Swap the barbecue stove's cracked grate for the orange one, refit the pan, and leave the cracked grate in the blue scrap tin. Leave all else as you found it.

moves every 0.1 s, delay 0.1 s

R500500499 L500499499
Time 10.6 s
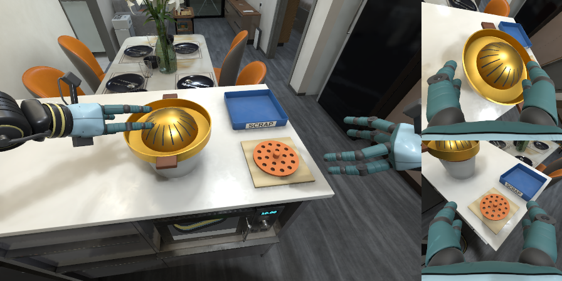C547 R573576320440556558564490576112t519434631i519566631m481566631r481434631e610599234 L449575338547557567588461473112t519566631i519434631m481434631r481566631e373548244

B499500505
B498499517
B496498532
B494498546
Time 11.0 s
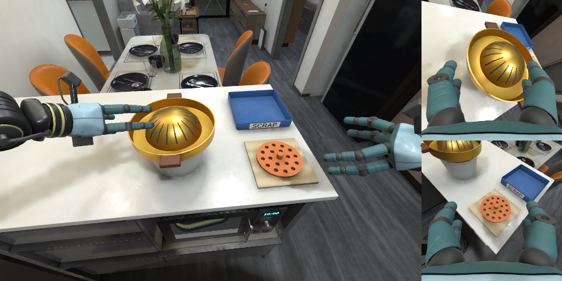C547 R573576320440556557564490576112t519434631i519566631m481566631r481434631e610599232 L449575338547558567588461473112t519566631i519434631m481434631r481566631e373548246

B493497558
L499500498 B492496565
R500499499 B491496568
B492497566
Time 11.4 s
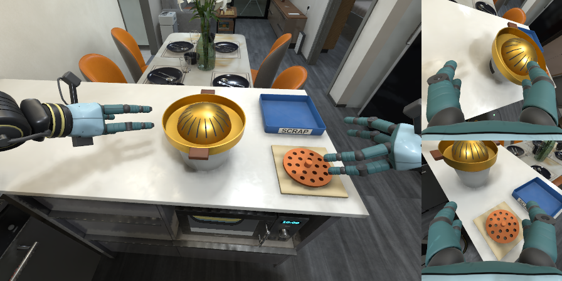C547 R573576320440556557564490576112t519434631i519566631m481566631r481434631e611599231 L449575338547557567588460473112t519566631i519434631m481434631r481566631e373548248

B493497561
B493497551
B495498538
B497499523
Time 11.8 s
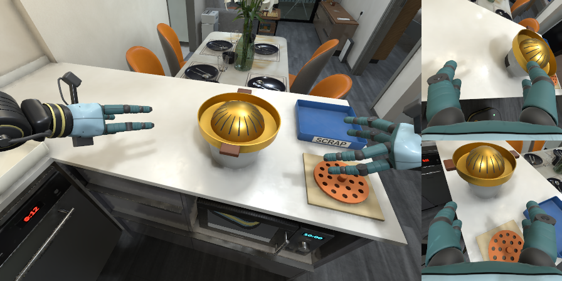C547 R573576320440556557564490576112t519434631i519566631m481566631r481434631e611599233 L449575338547557567588460473112t519566631i519434631m481434631r481566631e373548246

hold
hold
R501497503499503500500t500502500i500498500m500498500r500502500 L507498499497498499500t500498500i500503500m500503500r500497500 B500500500
R502494508497507499500t500512500i500488500m500488500r500512500 L514497499494496498500t500488500i500512500m500512500r500488500
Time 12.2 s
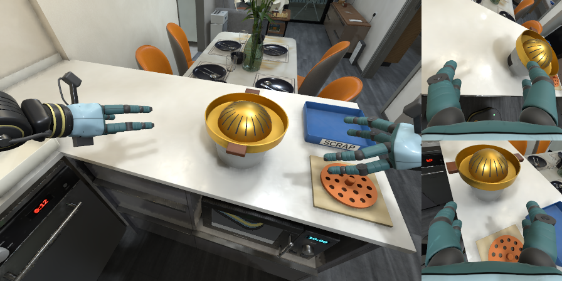C547 R573576320440556557564490576112t519434631i519566631m481566631r481434631e610599234 L449575338547558567588460473112t519566631i519434631m481434631r481566631e373548244

R504489514495511499500 L523495498490493497500t500488500i500512500m500512500r500488500
R505486519493515499500t500511500i500489500m500489500r500511500 L530493499487491495500t500489500i500511500m500511500r500489500
R506484523492517499500t500511499i500490499m500490499r500510499 L536492499485489495500t500489500i500511500m500511500r500489500
R506483525492519498500t500511500i500489500m500489500r500511500 L538491499484488494500t500489500i500511500m500511500r500489500
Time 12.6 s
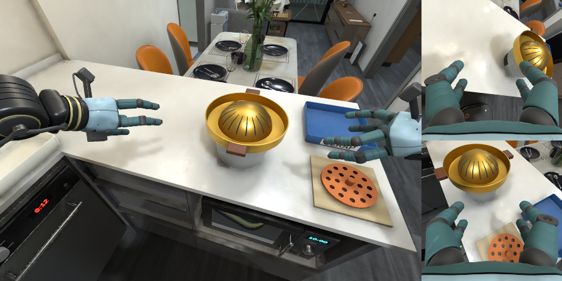C547 R575573326449561561574494567090t519447631i519553632m481553632r481447632e615593238 L458573338544564563588454486090t519553631i519447631m481447631r481553631e375557255

R507483525492519498500t500511500i500489500m500489500r500511500 L539491499483488494500t500489500i500511500m500511500r500489500
R507483524492519498500t500512500i500488500m500488500r500512500 L539492498483488494500t500489500i500511500m500511500r500489500
R507484524492520499500t500512500i500489500m500489500r500511500 L539493498483488495500t500489500i500511500m500511500r500489500
R508485524492520499500t500512500i500489500m500489500r500511500 L539494498483489495500t500490500i500511500m500511500r500489500
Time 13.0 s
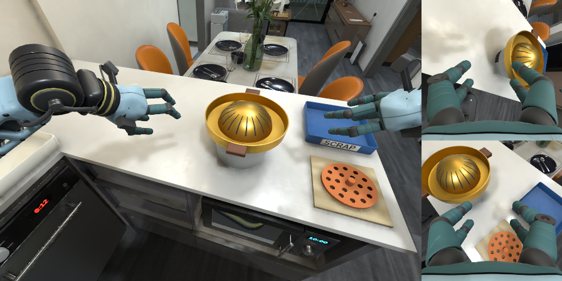C547 R577568335465569563587498549062t519462631i519541631m481541631r481459631e622578244 L471571337540573555584447509063t519539631i519459631m481459631r481541631e386567277

R508488525492520499500t500512500i500488500m500488500r500512500 L539496499483489494500t500495500i500505500m500505500r500495500
R507490526492520498500t500505500i500488500m500488500r500512500 L539498499483489494500t500497500i500505500m500505500r500495500
R505493525492519498500t500505500i500495500m500495500r500505500 L538501499484488494500t500496499i500505499m500505499r500495499
R504495524492518498500t500504500i500494500m500494500r500506500 L536503498484489494500t500490498i500514497m500514497r500486497
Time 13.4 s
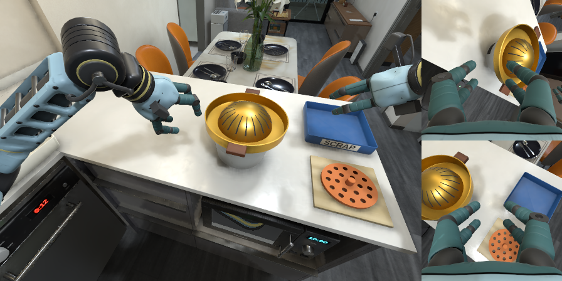C547 R580564344482576562596501527038t519473631i519528632m481528632r481472632e621570256 L485570337538581544578446532048t519532631i519467631m481467631r481533632e401567292

R503499521493516498500t500505499i500494498m500494498r500506498 L532505498486490495500t500497499i500504499m500504499r500496499
R502502518494514498500t500511497i500483495m500483495r500517495 L527507498488491495500t500503500i500498500m500498500r500502500
R501505513496511498500t500501500i500498500m500498500r500502500 L521507498491493496500i500495501m500495501r500505501
R501505509498508498500t500498501i500502501m500502501r500498501 L514507499494495497500
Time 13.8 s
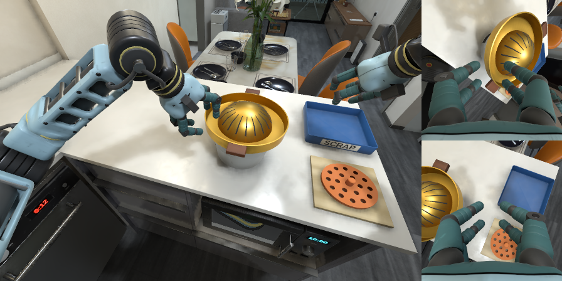C547 R582564351495582557600501508020t519482630i519518629m481518629r481482629e615568268 L496572337538586534570449550040t519529630i519472630m481472630r481528630e413566299

R500504504499504499500 L507504499
hold
Rt500499500 L500500498
hold
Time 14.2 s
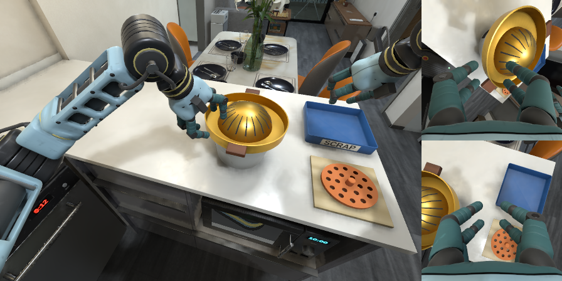C547 R583566353498583556600500503028t519478631i519522631m481522631r481478631e613568271 L499574337539587532567450555044t519531631i519470631m481470631r481530631e416567300

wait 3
R498499498
R498498498 L498498498499500500500
hold
hold
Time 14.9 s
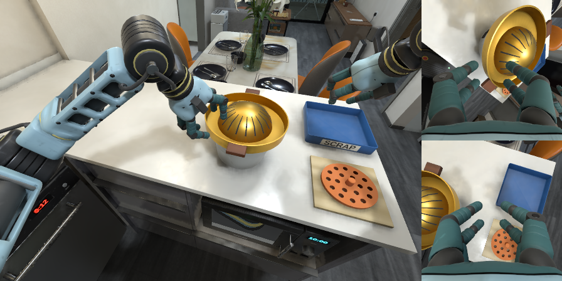C547 R583566353498583556600500503029t519477631i519522631m481522631r481478631e613568271 L499574336539587532567450555044t519531631i519470631m481470631r481530631e416567300

hold
L500507500t500496500i500505500m500505500r500495500
L502515500501500500500
L503525502t500496500
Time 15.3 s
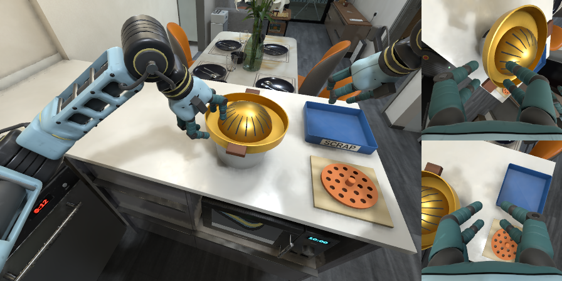C547 R583565353498583556600500503029t519477631i519522631m481522631r481478631e613568271 L499575336539587531567450555041t519529631i519472631m481472631r481528631e416567300

L505531502t500496500i500505500m500505500r500495500
L505533503t500496500i500505500m500505500r500495500
L504530503t500496500
L503523503t500496500i500504500m500504500r500496500
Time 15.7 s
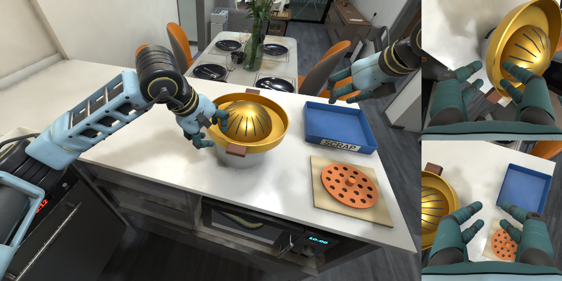C547 R583565353498583556600500503029t519477631i519522631m481522631r481478631e613568271 L501585338539587532567450554030t519524631i519477631m481477631r481523631e415572299

L502516501t500496500i500504500m500504500r500496500
L501509500t500496500i500504500m500504500r500496500
Lt500496500i500504500m500504500r500496500
Lt500496500i500504500m500504500r500496500
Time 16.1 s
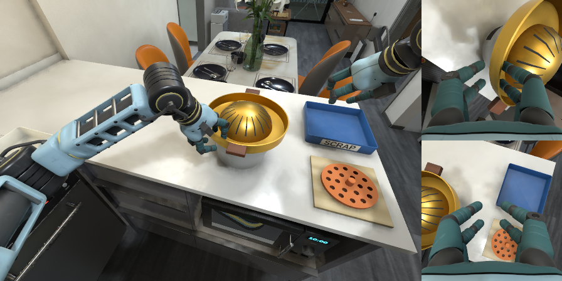C547 R583565353498583556600500503029t519477631i519522631m481522631r481478631e613568271 L502591339539587532567450554021t519519631i519482631m481482631r481518631e415575298

Lt500496500i500504500m500504500r500496500
Lt500501500i500504500m500504500r500496500
Li500504500m500504500r500495500
Li500504500m500504500r500500501
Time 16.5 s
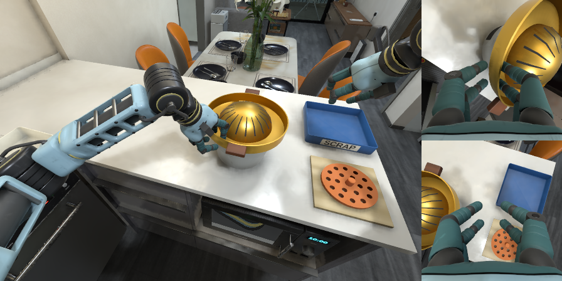C547 R583566353498583556600500503029t519477631i519522631m481522631r481478631e613568271 L502591339539587532567450554015t519518631i519487631m481487631r481514631e415575297

Li500502500m500502500r500501500
Lt500489496i500514493m500514493r500484492
Lt500478490i500529482m500529482r500468481
Lt500472485i500536472m500536472r500459470
Lt500477487i500530477r500462472
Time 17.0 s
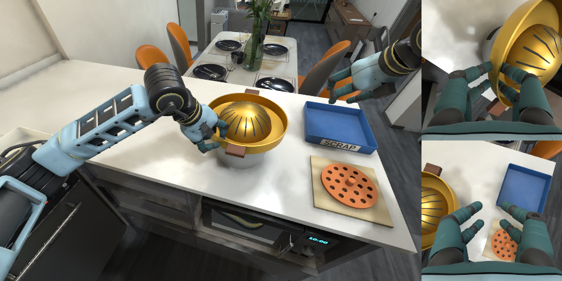C547 R583566353498583556600500503029t519477631i519522631m481522631r481478631e613568271 L502591339538587532567450555001t518513629i519495628m481493628r481510630e415575297

Li500530477m500533474
Lm500533475
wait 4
L499498498
hold
hold
L499494498
L498488498
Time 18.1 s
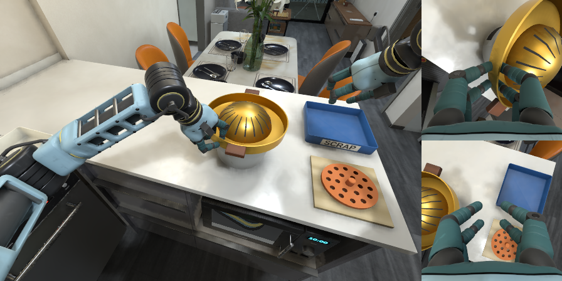C547 R583566353498583556600500503029t519477631i519522631m481522631r481478631e613568270 L502591338538587531568451555001t518512629i519495627m481493628r481510630e415575298

L498480498
R497499498 L496474499
R488500499500499500500 L488470504501498498500
R476502501500497500500 L477472510501496498500
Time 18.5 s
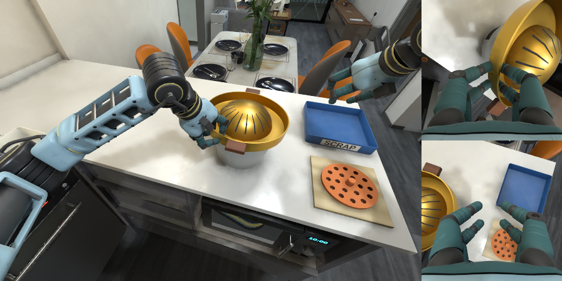C547 R582565353498583556600500503029t519477631i519522631m481522631r481478631e613568271 L502586338537587531568451555001t518513629i519495627m481493628r481510630e416572299

R460505503500495500500 L464480517502494498500
R448506504500493500500 L455489522502493498500
R440507505500492500500 L449496525502492498500
R436507505500491500500 L448498526502491498500
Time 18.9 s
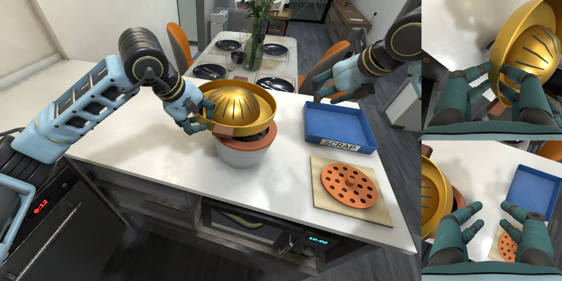C547 R571567354495583556600500508029t519477631i519523631m481522631r481478631e608570276 L491579344536587533564451559001t518513629i519495627m481493628r481510630e411569297

R436508505500491500500e471501525 L448499525502491499500t500477487i500530478r500463471
R436509505500491500500 L449499525502491499500
R438512505500492500500 L450499525502491499500
R441517505500493500500 L452499524502491498500
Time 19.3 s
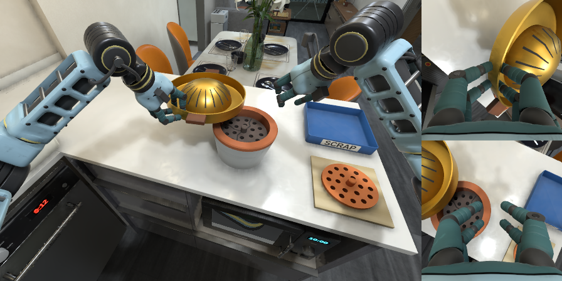C547 R549570357490583555598500518029t519477631i519523631m481523631r481478631e599570284 L474579353532587537558451565001t518513629i519495627m481493628r481510630e403568292

R448520505501495501500 L456499522502491498500
R458521504501497501500 L462498518502493499500
R470518503 L472498513502495499500
R480514501 L481497509502496499500
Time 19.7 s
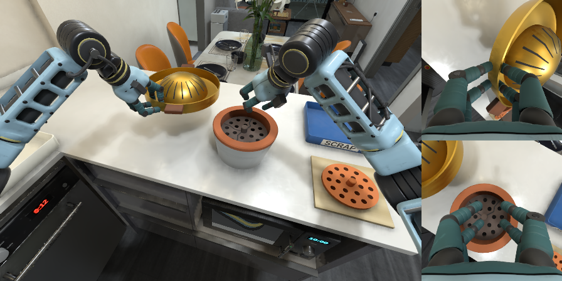C547 R530577359487583554597499525029t519477631i519523631m481523631r481478631e588573290 L458580362529587539551451571001t518513629i519495627m481493628r481510630e398567288

R490508500 L490497504
hold
L500497499503500499500
R501499498500499500500
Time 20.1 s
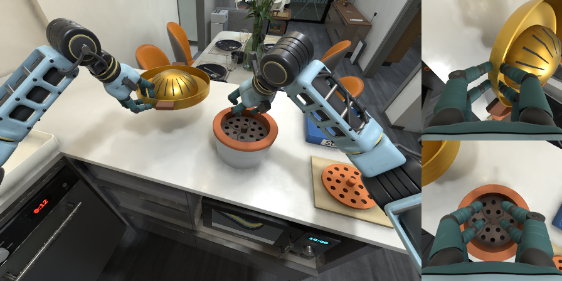C547 R524581360486583554597500525029t519477631i519523631m481523631r481478631e585574291 L453580365528587540548451573001t518513629i519495627m481493628r481510630e397567288

L501498498503500499500i500529479m500533476
L501498498503500498500
hold
hold
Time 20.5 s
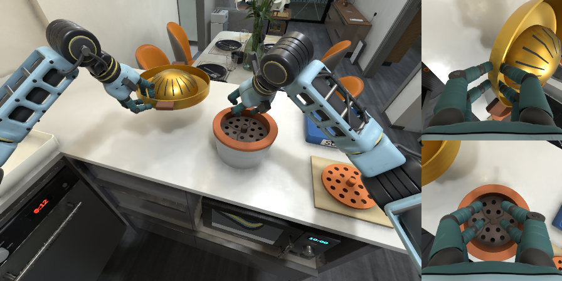C547 R524581360486583554597500526029t519477631i519523631m481523631r481478631e585574291 L453580365528587541548450572001t518513629i519495627m481493628r481510630e396567287

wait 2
R502500498
R503499498 L503497498
hold
R502499498 Lr499462470
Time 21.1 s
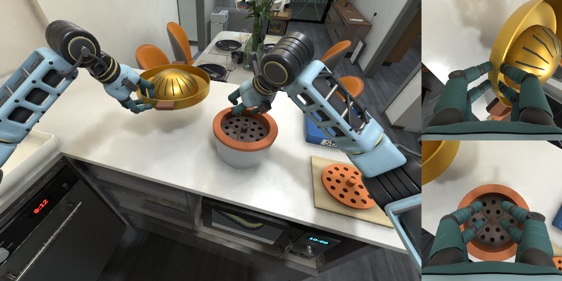C547 R525581360486583554597500526029t519477631i519523631m481523631r481478631e585574291 L453580365528586542548450572001t518513629i519495627m481493628r481510630e396567287

hold
hold
R501506498
R501512499
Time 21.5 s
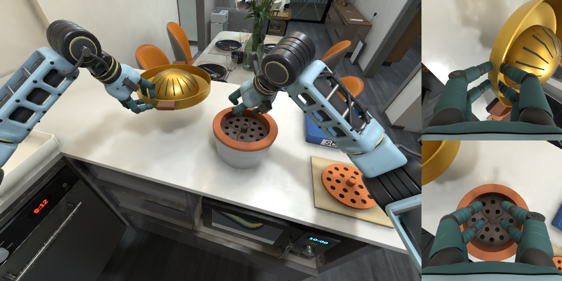C547 R525581360486583554597500526029t519477631i519523631m481523631r481478631e585574291 L453580365528586542548450572001t518513629i519495627m481493628r481510630e396567287

R502520499500501500500
R502523499
R502524498e506510493
R502521498
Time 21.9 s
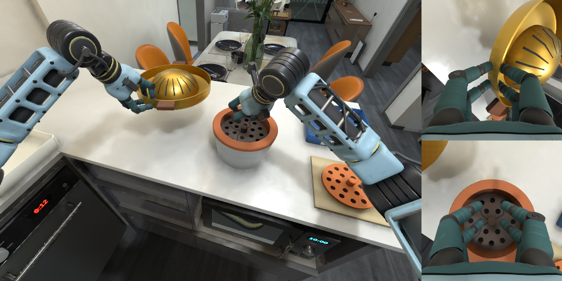C547 R525588360486583554597500525029t519477631i519523631m481523631r481478631e586578289 L453580365528586542548450572001t518513629i519495627m481493628r481510630e396567287

R502517499 Lt501477486i499529480m499533476r499462470
R501513499
R501509499
R501506498
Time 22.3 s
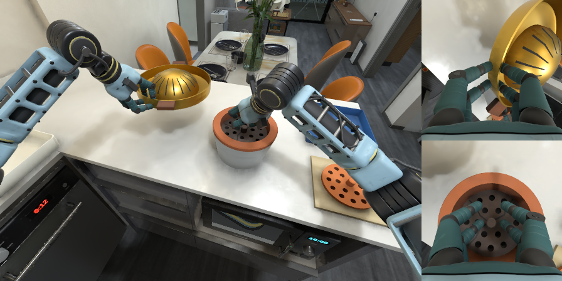C547 R525594360486583554597500525029t519477631i519523631m481523631r481478631e588580287 L453580365528586542548450572001t519513629i519495628m481493628r481510630e396567287

R501503498
hold
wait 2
Rm500490500r500510500
Rm500484495r500516495
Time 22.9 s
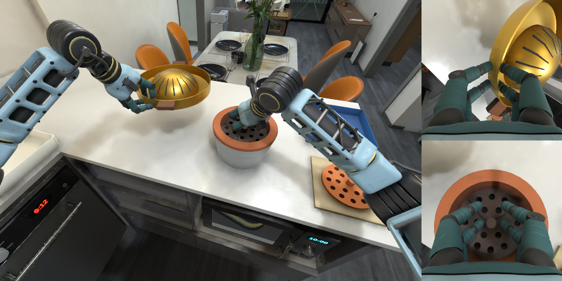C547 R526596360486583554597500525029t519477631i519523631m481523631r481478631e588581287 L453580365528586542548450572001t519513629i519495628m481493628r481510630e396567287

Rm500484494r500516494
Rm500484494r500516494
Rm500484493r500516493
hold
Li499528480m499532476r499462469
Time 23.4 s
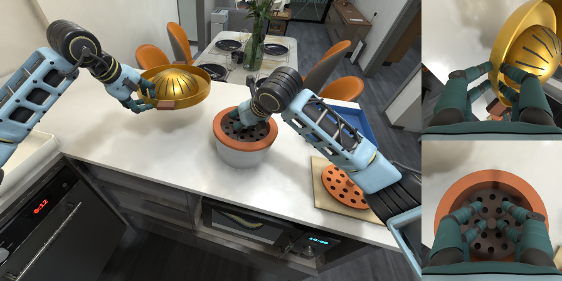C547 R526596360486583554597500525029t519477631i519523631m481515630r481484630e588581287 L453580365528586542548450572001t519513629i519495628m481493628r481510630e396567287

hold
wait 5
R500494498
R500490498
R501484498
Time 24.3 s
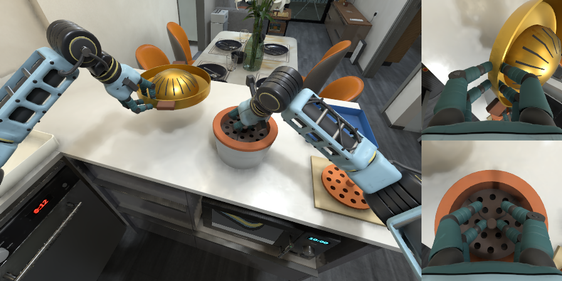C547 R525595360486583554597500525029t519477631i519523631m481515630r481484630e588581287 L453580365528586542548450572001t519513629i519495628m481493628r481510630e396567287

R501480498
R501477498 Lt500476486i499528481m499532476r499462468
R501475498
R501473498
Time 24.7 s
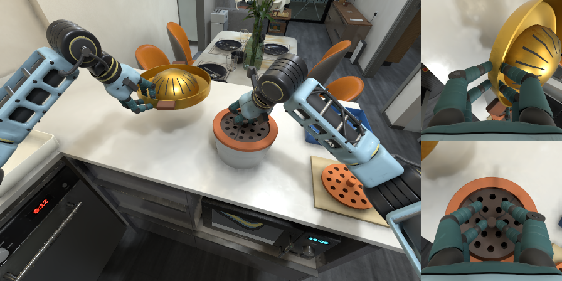C547 R526589360486583554597500525029t519477631i519523631m481515630r481485630e587579288 L453580365528586542548450572001t518512629i519495628m481493628r481510630e396567287

R502472498
R507468499501501501500
R516467501501503500500
R532475506500505500500e512486499
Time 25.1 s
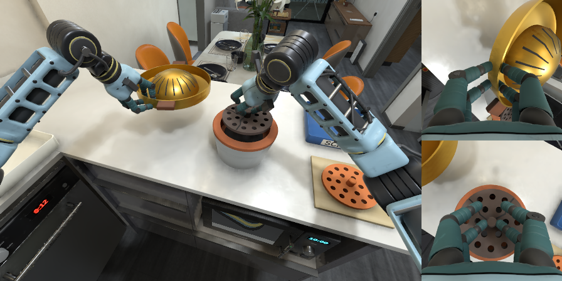C547 R527579360486583554597500524029t519477631i519523631m481515630r481485630e586574290 L453580365528586542548450572001t518512629i519495628m481493628r481510630e396567287

R547487510500507500500e520490493
R558497513500509500500
R562501514500510500500
R562503513500510500500
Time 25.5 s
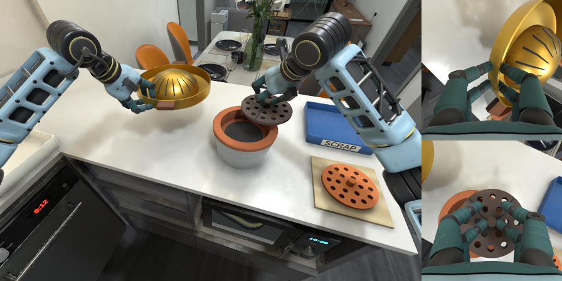C547 R543575365491583555599500516029t519477631i519523631m481515630r481485630e592571289 L453580365529586542548450572001t518512629i519495628m481493628r481510630e396567287

R561503513500509500500
R561504514500510500500
R561506514500510500500
R560510514501510499500e515498489
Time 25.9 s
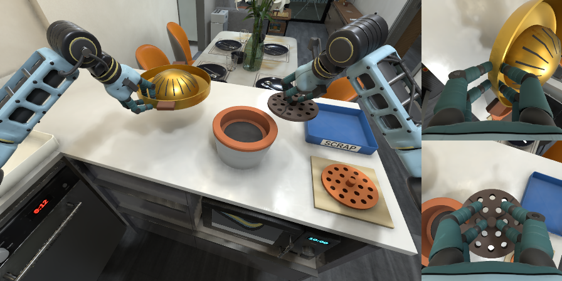C547 R564577370497583555600501504029t519477631i519523631m481515630r481485630e599571284 L453580365528586542548450572001t518512629i519495628m481493628r481510630e396567287

R559515513501509499500e514499489
R558520512500509499500e511501490 Li499528482m499532477r499462468
R556524512500509500500e507503492
R554528512500509500500e504504494
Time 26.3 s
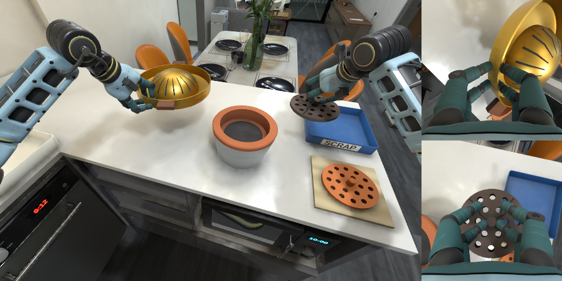C547 R585583376503583555600500493029t519477631i519523631m481515630r481485630e604571280 L453580365528586542548450572001t518512629i519495628m481493628r481510630e396567287

R552530512501508500500e503504496
R551531512501508499500e500503499
R550530511500508499500
R545527509500508499500
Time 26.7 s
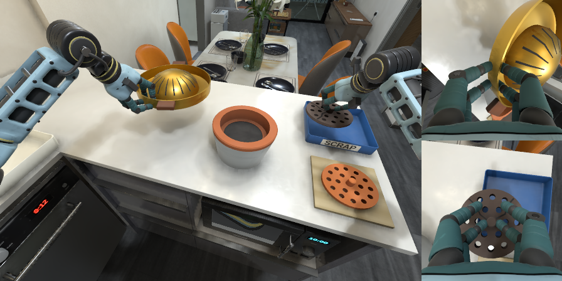C547 R604594381508583555599501484029t519477631i519523631m481515630r481485630e605572278 L453580365528586542548450572001t518512629i519495628m481493628r481510630e396567287

R539522508500506499500
R529517506501505499500
R520511504
R510505501
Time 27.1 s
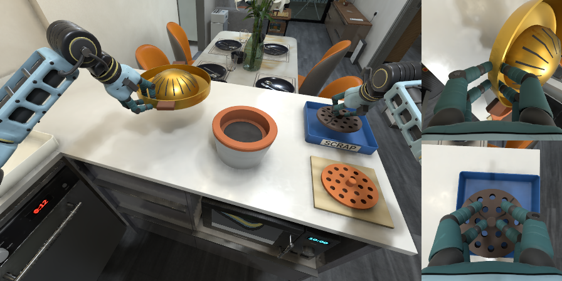C547 R618602384513583554597501476029t519477631i519523631m481515630r481485630e604572279 L453580365528586542548450572001t518512629i519495628m481493628r481510630e396567287

R503501499500501500500
hold
hold
Li499527482m499532477r499461467
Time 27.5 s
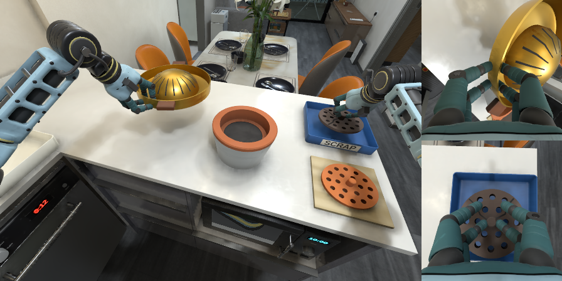C547 R620603385513583554597500475029t519477631i519523631m481515630r481485630e603572280 L453580365528586542548450572001t518512629i519495628m481493628r481510630e396567287

hold
hold
R498497498
hold
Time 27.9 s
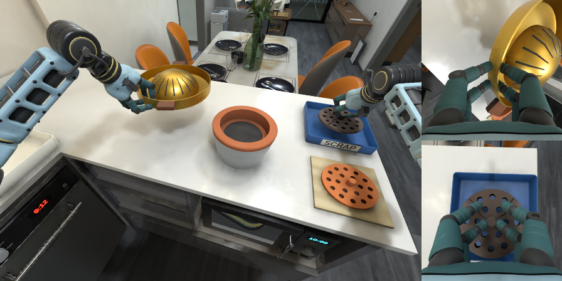C547 R620603385513583554597500475029t519477631i519523631m481515630r481485630e603572280 L453580365528586542548450572001t518512629i519495628m481493628r481510630e396567287

hold
R498498497
hold
hold
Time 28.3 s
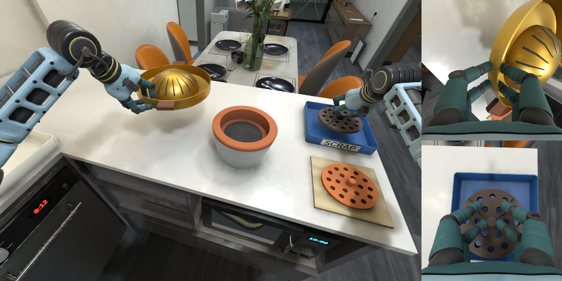C547 R619603385513583554597500475029t519477631i519523631m481515630r481485630e603572280 L453580365528586542548450572001t518512629i519495628m481493628r481510630e396567287

hold
R499503498501500500500
R499509498 Li499527482m499532477r499462467
R499516497502500499500 Li499527482m499532477r499462467
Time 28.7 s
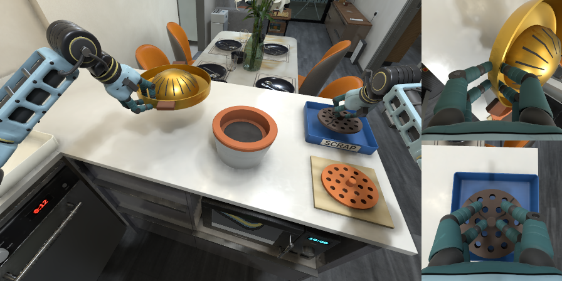C547 R619604385513583554597501475029t519477631i519523631m481515630r481485630e603572279 L453580365528586542548450572001t518512629i519495628m481493628r481510630e396567287

R499519497502500499500 Li499527482m499532477r499461467
R500518497502500499500 Li499527482m499532477r499461467
R500516497502500499500 Li499527483m499532477r499461467
R499512497 Li499527482m499532477r499461466
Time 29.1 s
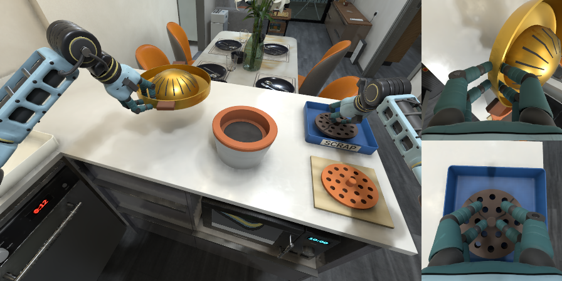C547 R619611385514582556597500475029t519477631i519523631m481515630r481485630e603576278 L453580365528586542548450572001t518512629i519495628m481493628r481510630e396567287

R499509497 Li499527482m499532477r499461466
R499505497501500500500 Li499527482m499532477r499461466
R499503497 Li499527482m499532477r499461466
Li499527482m499532477r499461466
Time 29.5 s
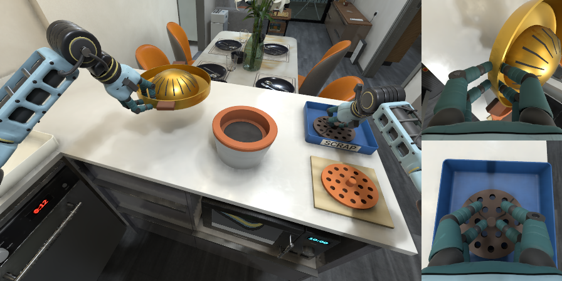C547 R619615385515581557597500475029t519477631i519523631m481515630r481485630e604578277 L453580365528586542548450572001t518512629i519495628m481493628r481510630e396567287

Li499527482m499532477r499461466
R500499498 Lt501476485i499527482m499532477r499461466
Li499527482m499532477r499461466
Li499527483m499532478r499461467
Rm500489495r500512495 Li499527483m499532478r499461467
Rm500496499r500504499 Li499527482m499532477r499461466
Rt500499500i500501500m500501500r500499500 Li499527483m499532477r499461467
Rt500496500i500504500m500503500r500497500 Li499527483m499532477r499461467
R500497498t500494500i500506500m500505500r500495500 Li499527483m499532477r499461466
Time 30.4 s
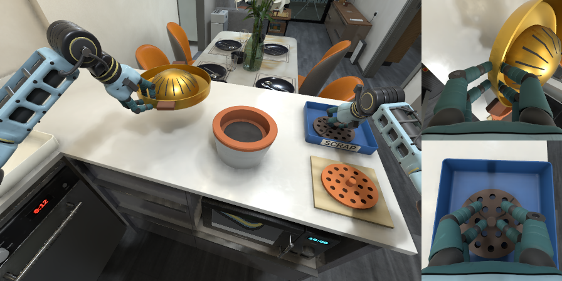C547 R619615385515581557597500475030t519477631i519523631m481516630r481484630e604578277 L453580365528586542548450572001t519512629i519495628m481493628r481510630e396567287

R500487498t500497500i500504500m500510500r500490500 Li499527483m499532477r499461466
R499475497m500509501r500491501 Li499527483m499532477r499461466
R497461490e509487498 Li499527483m499532477r499461466
R494454480499499500500 Li499527483m499532477r499461466
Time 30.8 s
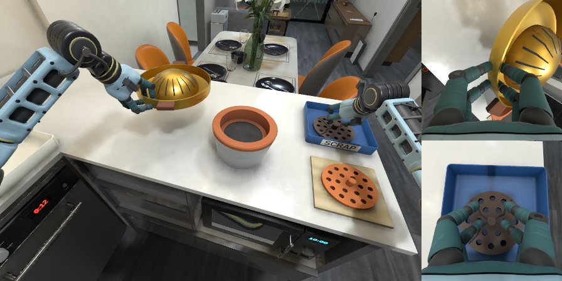C547 R619610384515581557597500475038t519473631i519527631m481525630r481475630e604577277 L453580365528586542548450572001t519512629i519495628m481493628r481510630e396567287

R490463463498498500500 Li499527483m499532477r499461466
R485478448496497501500m500501500 Li499527483m499532477r499461466
R483492439496496501500 Li499527483m499532477r499461466
R482499435495496501500 Li499527483m499532477r499461466
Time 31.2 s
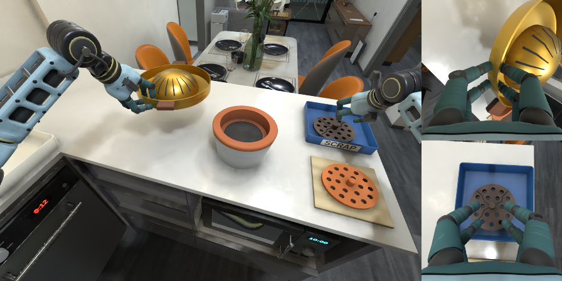C547 R615599372514582556597499477038t519473631i519527631m481526631r481473631e612574269 L453580365528586542548450572001t519512629i519495628m481493628r481510630e396567287

R481502434495496501500 Li499527483m499532477r499461466
R481502434494496501500e526476449
R480503434494495502500
R481502435494496502500
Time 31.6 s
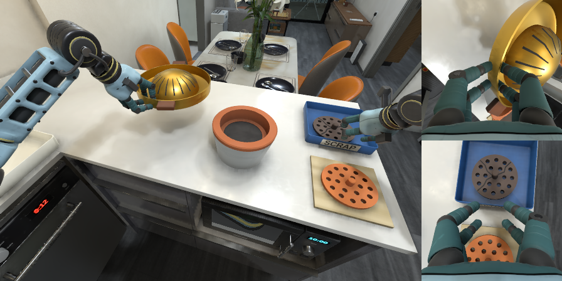C547 R609599350511584552598499482038t519473631i519527631m481527631r481473631e622571251 L453580365528586542548450572001t519512629i519495628m481493628r481510630e396567287

R482503441495496502500
R484502448495497501500
R488502460496497501500
R491501471496498501500 L499498499
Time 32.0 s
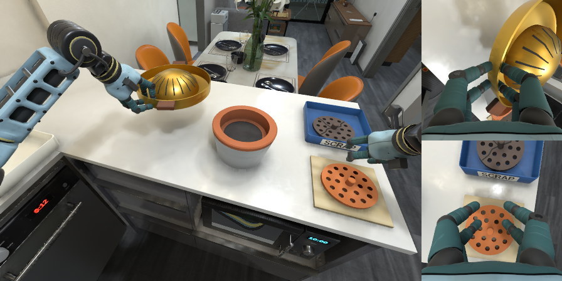C547 R603600330508587549599499486038t519473631i519527631m481527631r481473631e627551234 L453580365528586542548450572001t519512629i519495628m481493628r481510630e396567288

R495501483
hold
R500500496
R500500497500500501500
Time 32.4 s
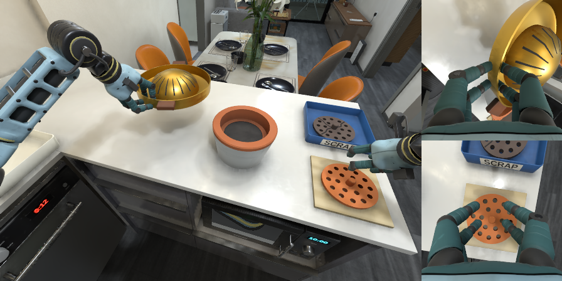C547 R601600325507588546599499487038t519473631i519527631m481527631r481473631e627542229 L453580365528586542548450572001t519512629i519495628m481493628r481510630e396567288

Li499527483m499532477r499461465
Li499527483m499532477r499461465
Li499527483m499532477r499461465
Li499527483m499532477r499461465
Li499527483m499532477r499461465
R501499499 Li499526483m499532477r499461465
Li499526483m499532477r499461465
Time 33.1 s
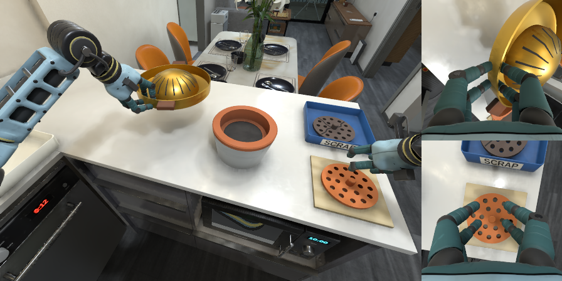C547 R601601325506588546599500487038t519473631i519527631m481527631r481473631e626542228 L453580365528586542548450572001t519512629i519495628m481493628r481510630e396567288

Li499526483m499532477r499461465
Li499526483m499532477r499461465
Li499526483m499532477r499461465
Li499526483m499532477r499461465
Li499526483m499532477r499461465
R500503498 Li499526483m499532477r499461465
R500509498 Li499526484m499532477r499461465
R500515498
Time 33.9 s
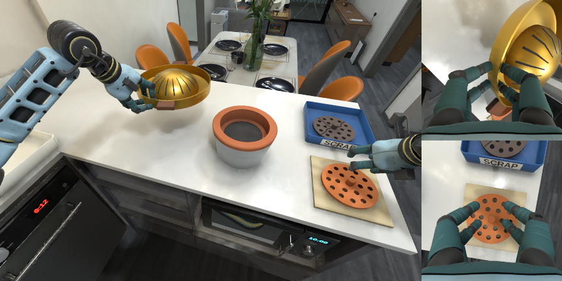C547 R602601325506588546599500487038t519473631i519527631m481527631r481473631e626542228 L453580365528586542548450572001t519512629i519495628m481493628r481510630e396567288

R499521498
R499523498
R499522498
R500518498
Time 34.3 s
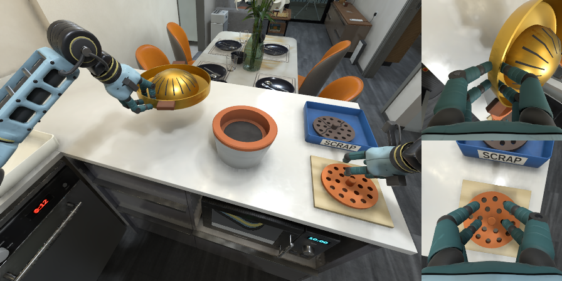C547 R601608325506588546599500487038t519473631i519527631m481527631r481473631e627543229 L453580365528586542548450572001t519512629i519495628m481493628r481510630e396567288

R500515498
R500511498
R499508498
hold
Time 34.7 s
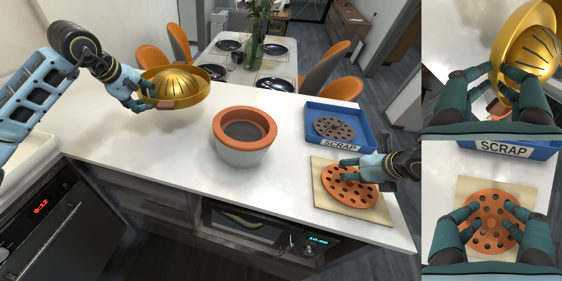C547 R601614325506588546599500487038t519473631i519527631m481527631r481473631e627545230 L453580365528586542548450572001t519512629i519495628m481493628r481510630e396567288

hold
R500500498
hold
hold
hold
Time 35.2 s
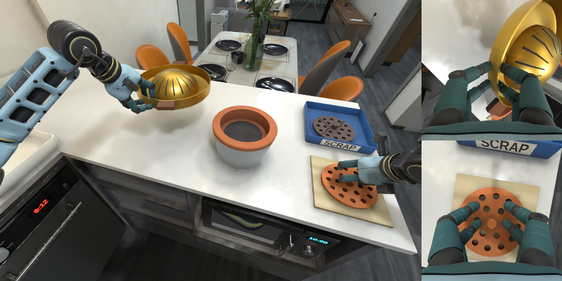C547 R601615325506588546599500487038t519473631i519527631m481527631r481473631e627546231 L453580365528586542548450572001t519512629i519495628m481493628r481510630e396567288

Rm500492502r500508502
Rm500483496r500517496
Rm500483495r500517495
Rm500484494r500516494
Rm500484493r500516493
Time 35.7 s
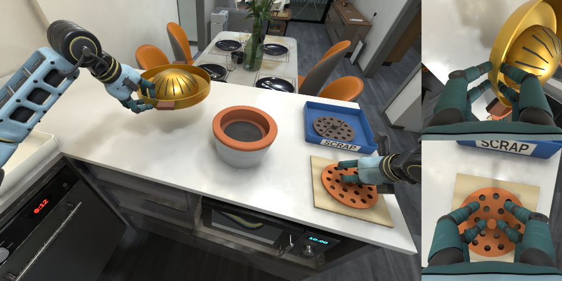C547 R601615325506588546599500487038t519473631i519527631m481516629r481484630e627546231 L453580365528586542548450572001t519512629i519495628m481493628r481510630e396567288

hold
hold
hold
hold
R499488498
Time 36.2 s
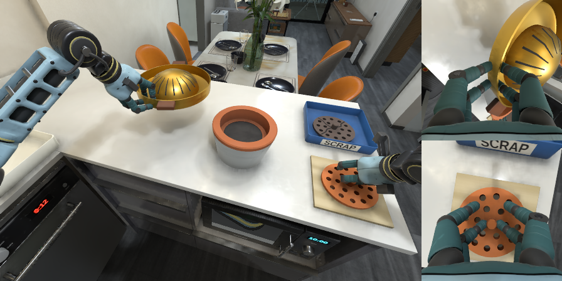C547 R601615325506588546599500487038t519473631i519527631m481515629r481484629e627546231 L453580365528586542548450572001t519512629i519495628m481493628r481510630e396567288

R498476499
R493461501500499500500
R484451505500498500500
R473450511500496500500
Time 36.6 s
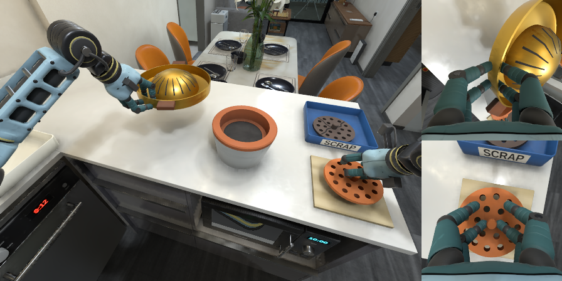C547 R600606325506588546599500488038t519473631i519527631m481515629r481484629e627544230 L453580365528586542548450572001t519512629i519495628m481493628r481510630e396567288

R463454516500495500500
R458458519500494500500e490570556
R455460520500494500500
R451461521500493500500
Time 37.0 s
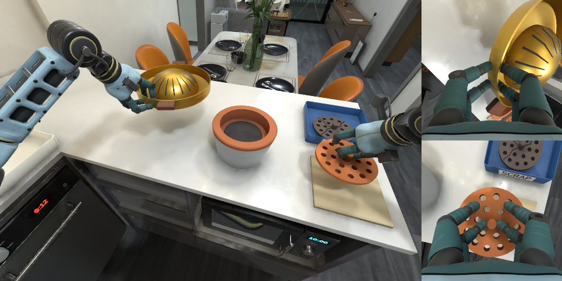C547 R588591331503589546600500494038t519473631i519527631m481515629r481484629e626561240 L453580365528586542548450572001t519512629i519495628m481493628r481510630e396567288

R448465522500492500500
R446473523501492500500
R444482524501492500500
R443490524501492500500e467496547
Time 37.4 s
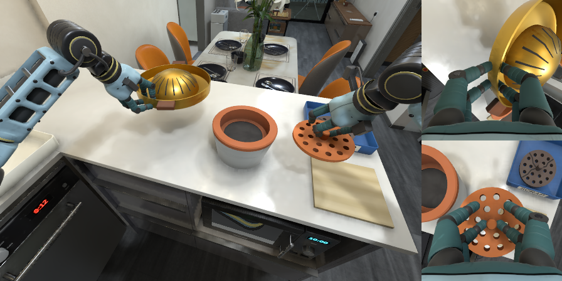C547 R570580340499589546600500503038t519473631i519527631m481515629r481484629e616572264 L453580365528586542548450572001t519512629i519495628m481493628r481510630e396567287

R443495525501492500500e466493542
R443497525501491500500e465492538
R443498525501491501500e462494535
R443499525501491501500
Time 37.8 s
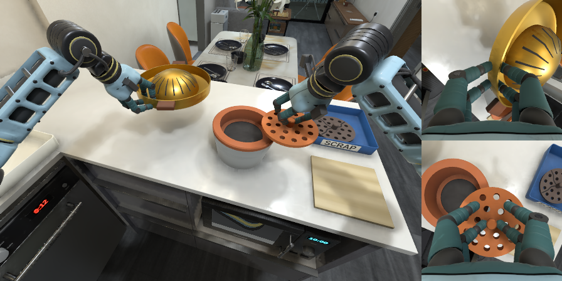C547 R550579349495589546599499513038t519473631i519527631m481515629r481484629e604571280 L453580365528586542548450572001t519512629i519495628m481493628r481509630e396567287

R445499524501492501500
R451502521501493501500
R459505517501494500500
R472509511501496500500
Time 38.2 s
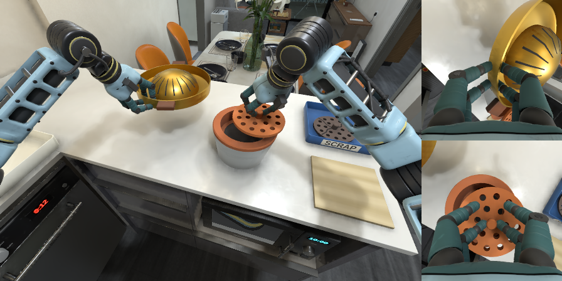C547 R531579358490589545597499522038t519473631i519527631m481515629r481484629e590569290 L453580365528586542548450572001t519512629i519495628m481493628r481510630e396567287

R484512506500497501500
R495509502
hold
R501501498
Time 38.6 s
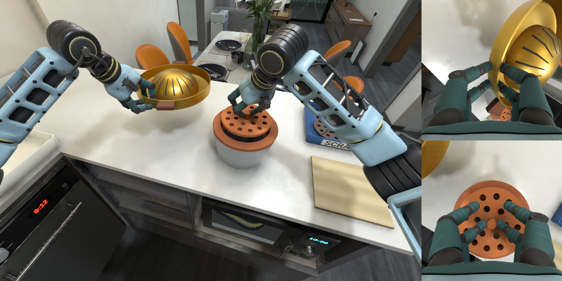C547 R525583361488589545597500526038t519473631i519527631m481515629r481484629e584569293 L453580365528586542548450572001t519512629i519495628m481493628r481509630e396567287

Lt500476485i499525485r500461464
hold
hold
Lm499532478
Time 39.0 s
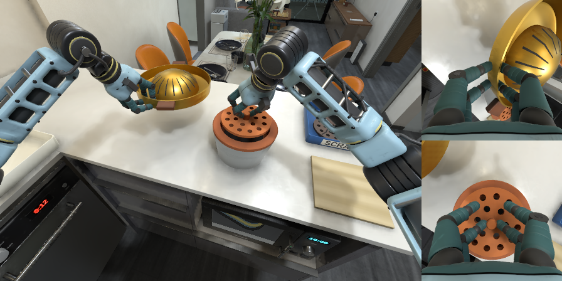C547 R525583361488589545597500526038t519473631i519527631m481515629r481484629e584570293 L453580365528586542548450572001t519512629i519495628m481493628r481509630e396567287

R502498498
hold
hold
hold
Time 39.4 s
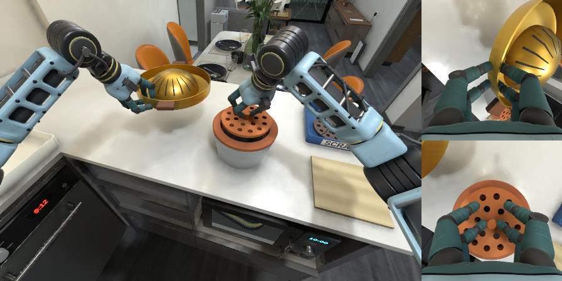C547 R525583361488589545597500526038t519473631i519527631m481515629r481484629e584570292 L453580365528586542548450572001t519512629i519495628m481493628r481509630e396567287

R501502497
R501506497
R501512497
R501516498
R501520498
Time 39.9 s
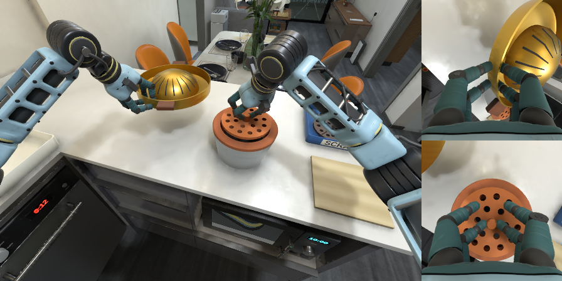C547 R525585361488589545597500526038t519473631i519527631m481515629r481484629e585571292 L453580365528586542548450572001t519512629i519495628m481493628r481509630e396567287

R502520498
R501518498
R501515498
R501511498
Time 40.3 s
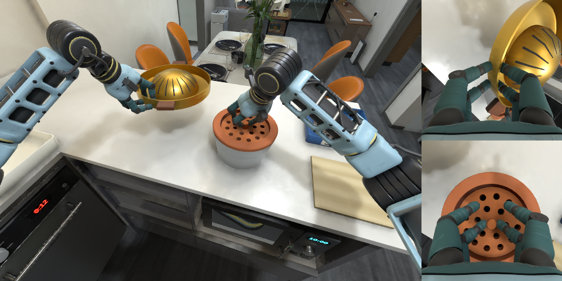C547 R526593361488589545597500526038t519473631i519527631m481515629r481484629e586575290 L453580365528586542548450572001t519512629i519495628m481493628r481509630e396567287

R501507498
hold
hold
hold
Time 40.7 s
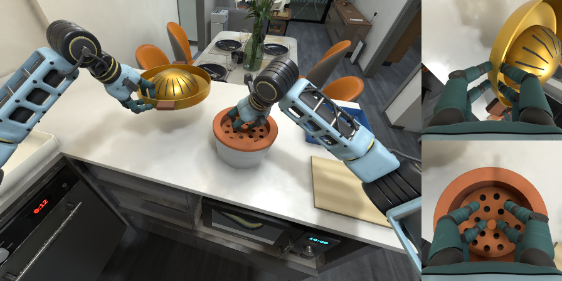C547 R526596361488588545597500526038t519473631i519527631m481515629r481484629e586576289 L453580365528586542548450572001t519512629i519495628m481493628r481509630e396567287

R500500498m500489495r500512495
Rm500496499r500504499 L501496498
Rt500499500i500501500m500501500r500499500
R501499498t500496500i500504500m500503500r500497500
R501495498t500494500i500506500m500505500r500495500e501494502
R501489498t500486500i500514500m500524501r500476501 L500497499
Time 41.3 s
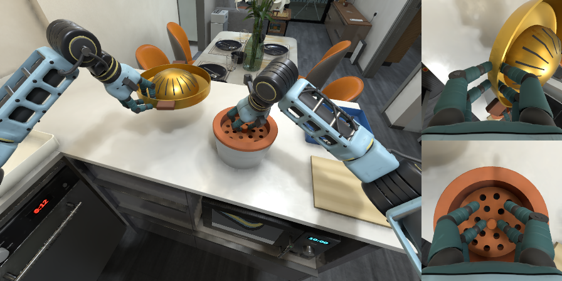C547 R526596361488589545597500526040t519472631i519528631m481517629r481483630e586576290 L453580365528586542548450572001t519512629i519495628m481493628r481509630e396567287

R501478498t500490500i500510500m500522501r500478501
R502468498m500517501r500483501 L502497497
R509459496501501500500 L510497493502501499500
R519456492500503500500 L520498488502503499500
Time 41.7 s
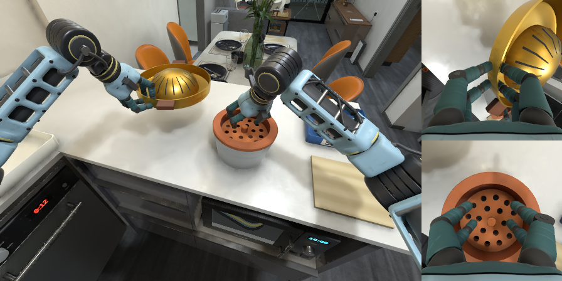C547 R526590361488589545597500526063t519460631i519539631m481537631r481463631e586573291 L453580365528586542548450572001t519512629i519495628m481493628r481509630e396567287

R534463487500505500500m500502500 L533498482503506499500
R547474483500507500500 L544499476503509499500
R555483481500508500500 L551499472502510499500
R558488480500509500500e537496477 L554499471502511499500
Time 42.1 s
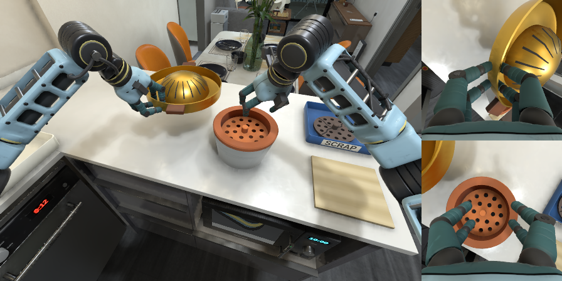C547 R535577357490588546598500521064t519460631i519540631m481539631r481460631e591568290 L463580360531586541552449568001t519512629i519495628m481493628r481509630e399568289

R559489479500509500500e537496474 L554499471502511499500
R558490479500508499500e537493471 L553500471502510499500
R558490479499508499500e537488468 L552501471501510499500
R558490480499509500500e535486466 L551502472501509499500
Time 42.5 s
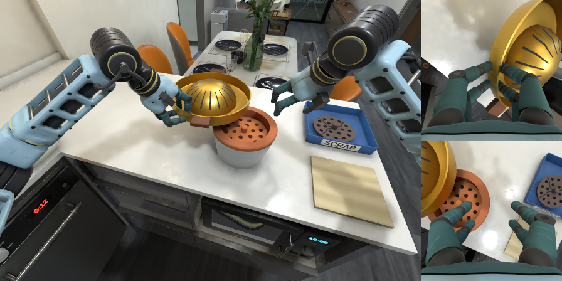C547 R555573351495588547599500511064t519460631i519540631m481540631r481460631e604567281 L481581350535586537561449561001t518512629i519495628m481493629r481509630e405569294

R557490480499509500500e530490466 L546505475501508498500
R555490480500508500500 L538508478502506498500
R548491482500507499500 L527509483
R541492485500506499500 L518508488
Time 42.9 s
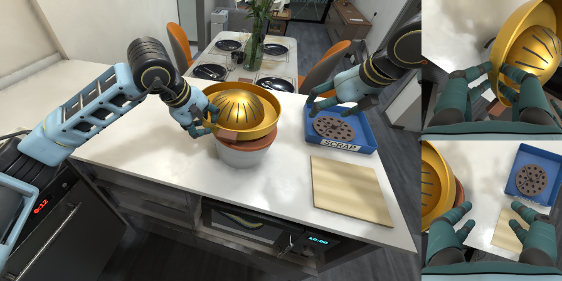C547 R575570344499588547600500501064t519460631i519540631m481540631r481460631e615563268 L498583342537587533567450555001t518512629i519495628m481493629r481509630e414570298

R530494488499505499500 L509505493
R521496491499504500500
R511497495
R504498497
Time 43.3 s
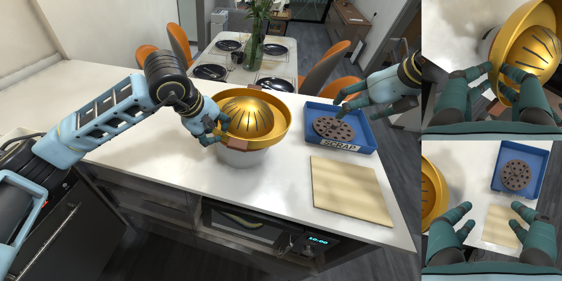C547 R588568340502588547600500494064t519460631i519540631m481540631r481460631e620562260 L503586339538586533567450554001t518512629i519495628m481493629r481509630e417572299

L498497499501500498500
hold
hold
hold
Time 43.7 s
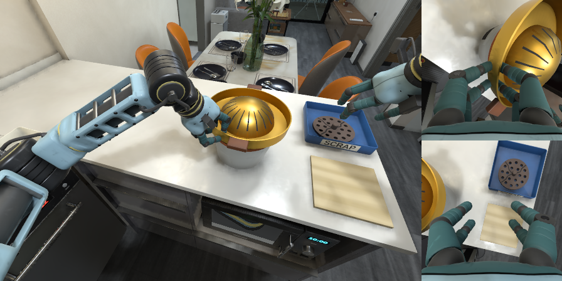C547 R589568340503589546600500494064t519460631i519540631m481540631r481460631e621561260 L503586339538587532567450554001t518512629i519495628m481493629r481509630e417572299

hold
R498499498 L498498498
R497499499 L497498499
hold
L497498499
hold
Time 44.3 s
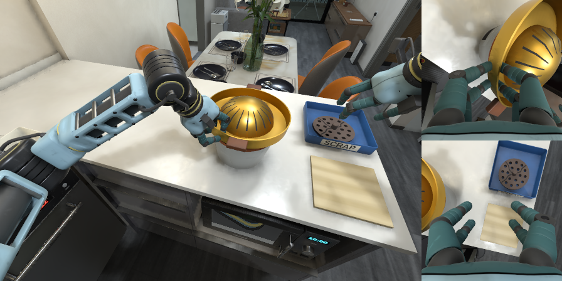C547 R589568340503589546600500494064t519460631i519540631m481540631r481460631e620561260 L503586339538587532567450554001t518512629i519495628m481493629r481509630e416572299

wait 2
L499500498i499525486m499532478
L499502498
L499505498
L499507498
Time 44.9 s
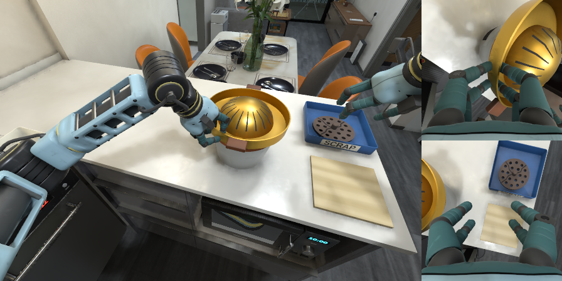C547 R589568340503589546600500493064t519460631i519540631m481540631r481460631e620561260 L502587339538587532567450554001t518512629i519495628m481493629r481509630e416572299

L499508498
L499507498
L499505498
L499503498
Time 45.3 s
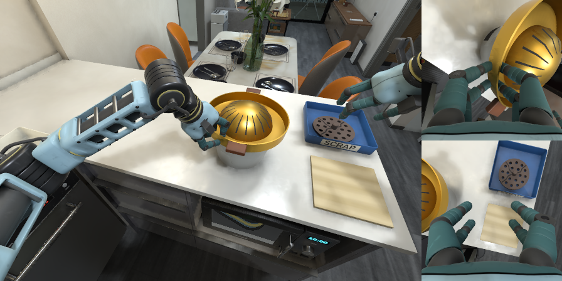C547 R589568340503589546600500493064t519460631i519540631m481540631r481460631e620561260 L503590339538587532567450554001t518512629i519495628m481493629r481509630e416574298

hold
L498499498501500498500
hold
Li499525485m499532477
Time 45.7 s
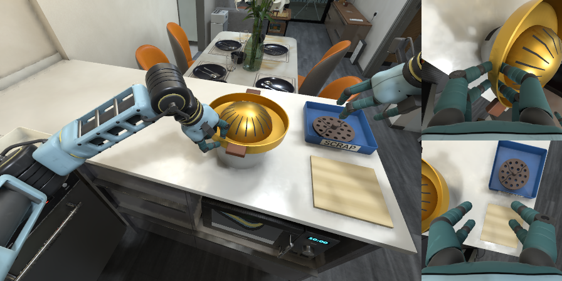C547 R589568340503589546600500493064t519460631i519540631m481540631r481460631e620561260 L503591339538586532567450554001t518512629i519495628m481493629r481509630e415574298

hold
L499499499500500500500t500481490i499519490m499526484r499467475
L499500499t500493497i500507497m500509496r500487494
Lt500501500i500499500m500499500r500501500
Lt500503500i500497500m500497500r500503500
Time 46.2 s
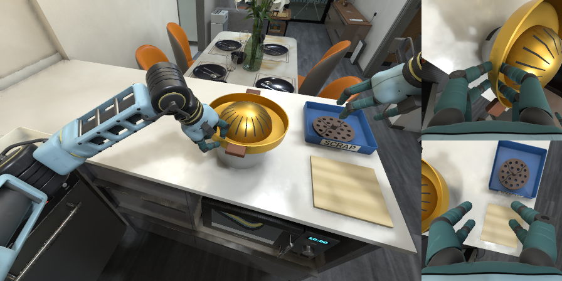C547 R589568340503589546600500493064t519460631i519540631m481540631r481460631e620561260 L503591339538587532568451555001t518513629i519495628m481492629r481510630e416574298

L499501499t500505500i500495500m500495500r500505500
Lt500519501i500475502m500478502r500520500
L499499499t500527501i500468502m500468501r500528500
L498495498t500518501i500474502m500476501r500522500
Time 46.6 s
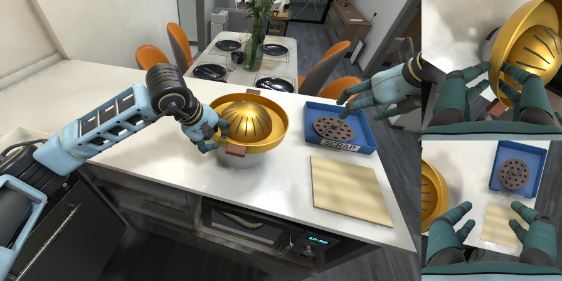C547 R589568340503589546600500493064t519460631i519540631m481540631r481460631e620561260 L503591339538587532567450554016t518520630i519488629m481485629r481517630e415574298

L497490497m500487500r500512500
L496483497
L495476496i500498500
L493467496
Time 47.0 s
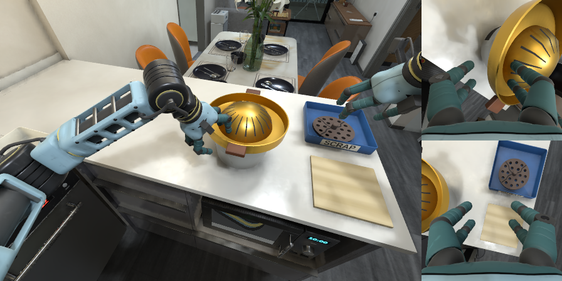C547 R589568340503589546600500494064t519460631i519540631m481540631r481460631e620561260 L502589339538587532567450554059t518538631i519463631m481463630r481538631e415573298

L489462496
L478460502
L466463509
L455471516
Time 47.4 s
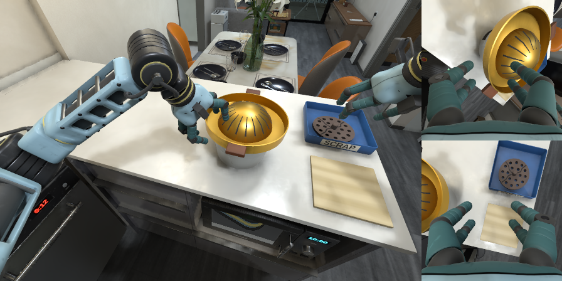C547 R589568340503589546600500493064t519460631i519540631m481540631r481460631e620561260 L498576338539586532567450554060t518538631i519462631m481462631r481538631e414568299

L451478520
L453484520
L460488518
R499499498 L470491514
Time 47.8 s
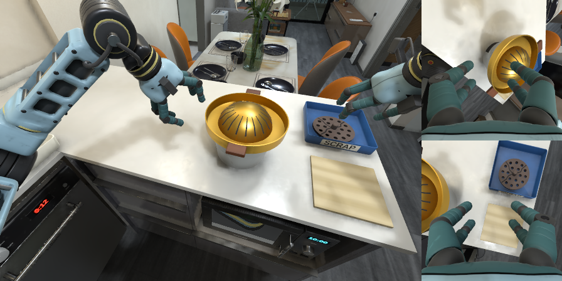C547 R589568340503588546600500494064t519460631i519540631m481540631r481460631e621561260 L483568345539586532567450554060t518538631i519462631m481462631r481538631e407564296

L479493509
L488496505
R500499499 L494498501
hold
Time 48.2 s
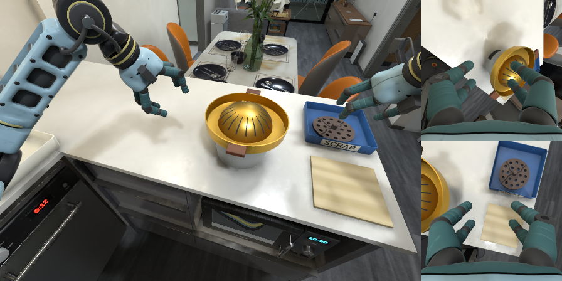C547 R589568340503588546600500494064t519460631i519540631m481540631r481460631e621561260 L474565349539586532567450554060t518538631i519462631m481462631r481538631e403563294

hold
hold
hold
hold
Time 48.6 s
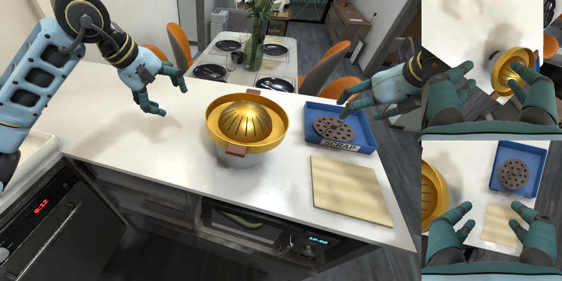C547 R589568340503589546600500493064t519460631i519540631m481540631r481460631e620561260 L474565349539586532567450554060t518538631i519462631m481462631r481538631e403563294

L500500499
hold
hold
hold
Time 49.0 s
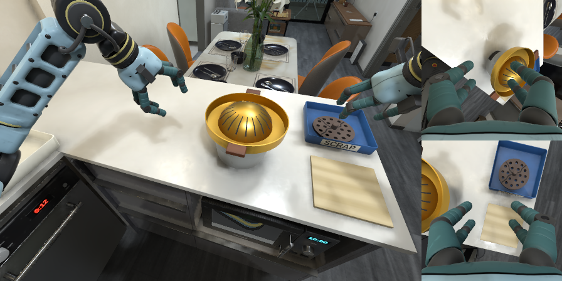C547 R589568340503589546600500493064t519460631i519540631m481540631r481460631e620561260 L474565349539586532567450554060t518538631i519462631m481462631r481538631e403563294

done
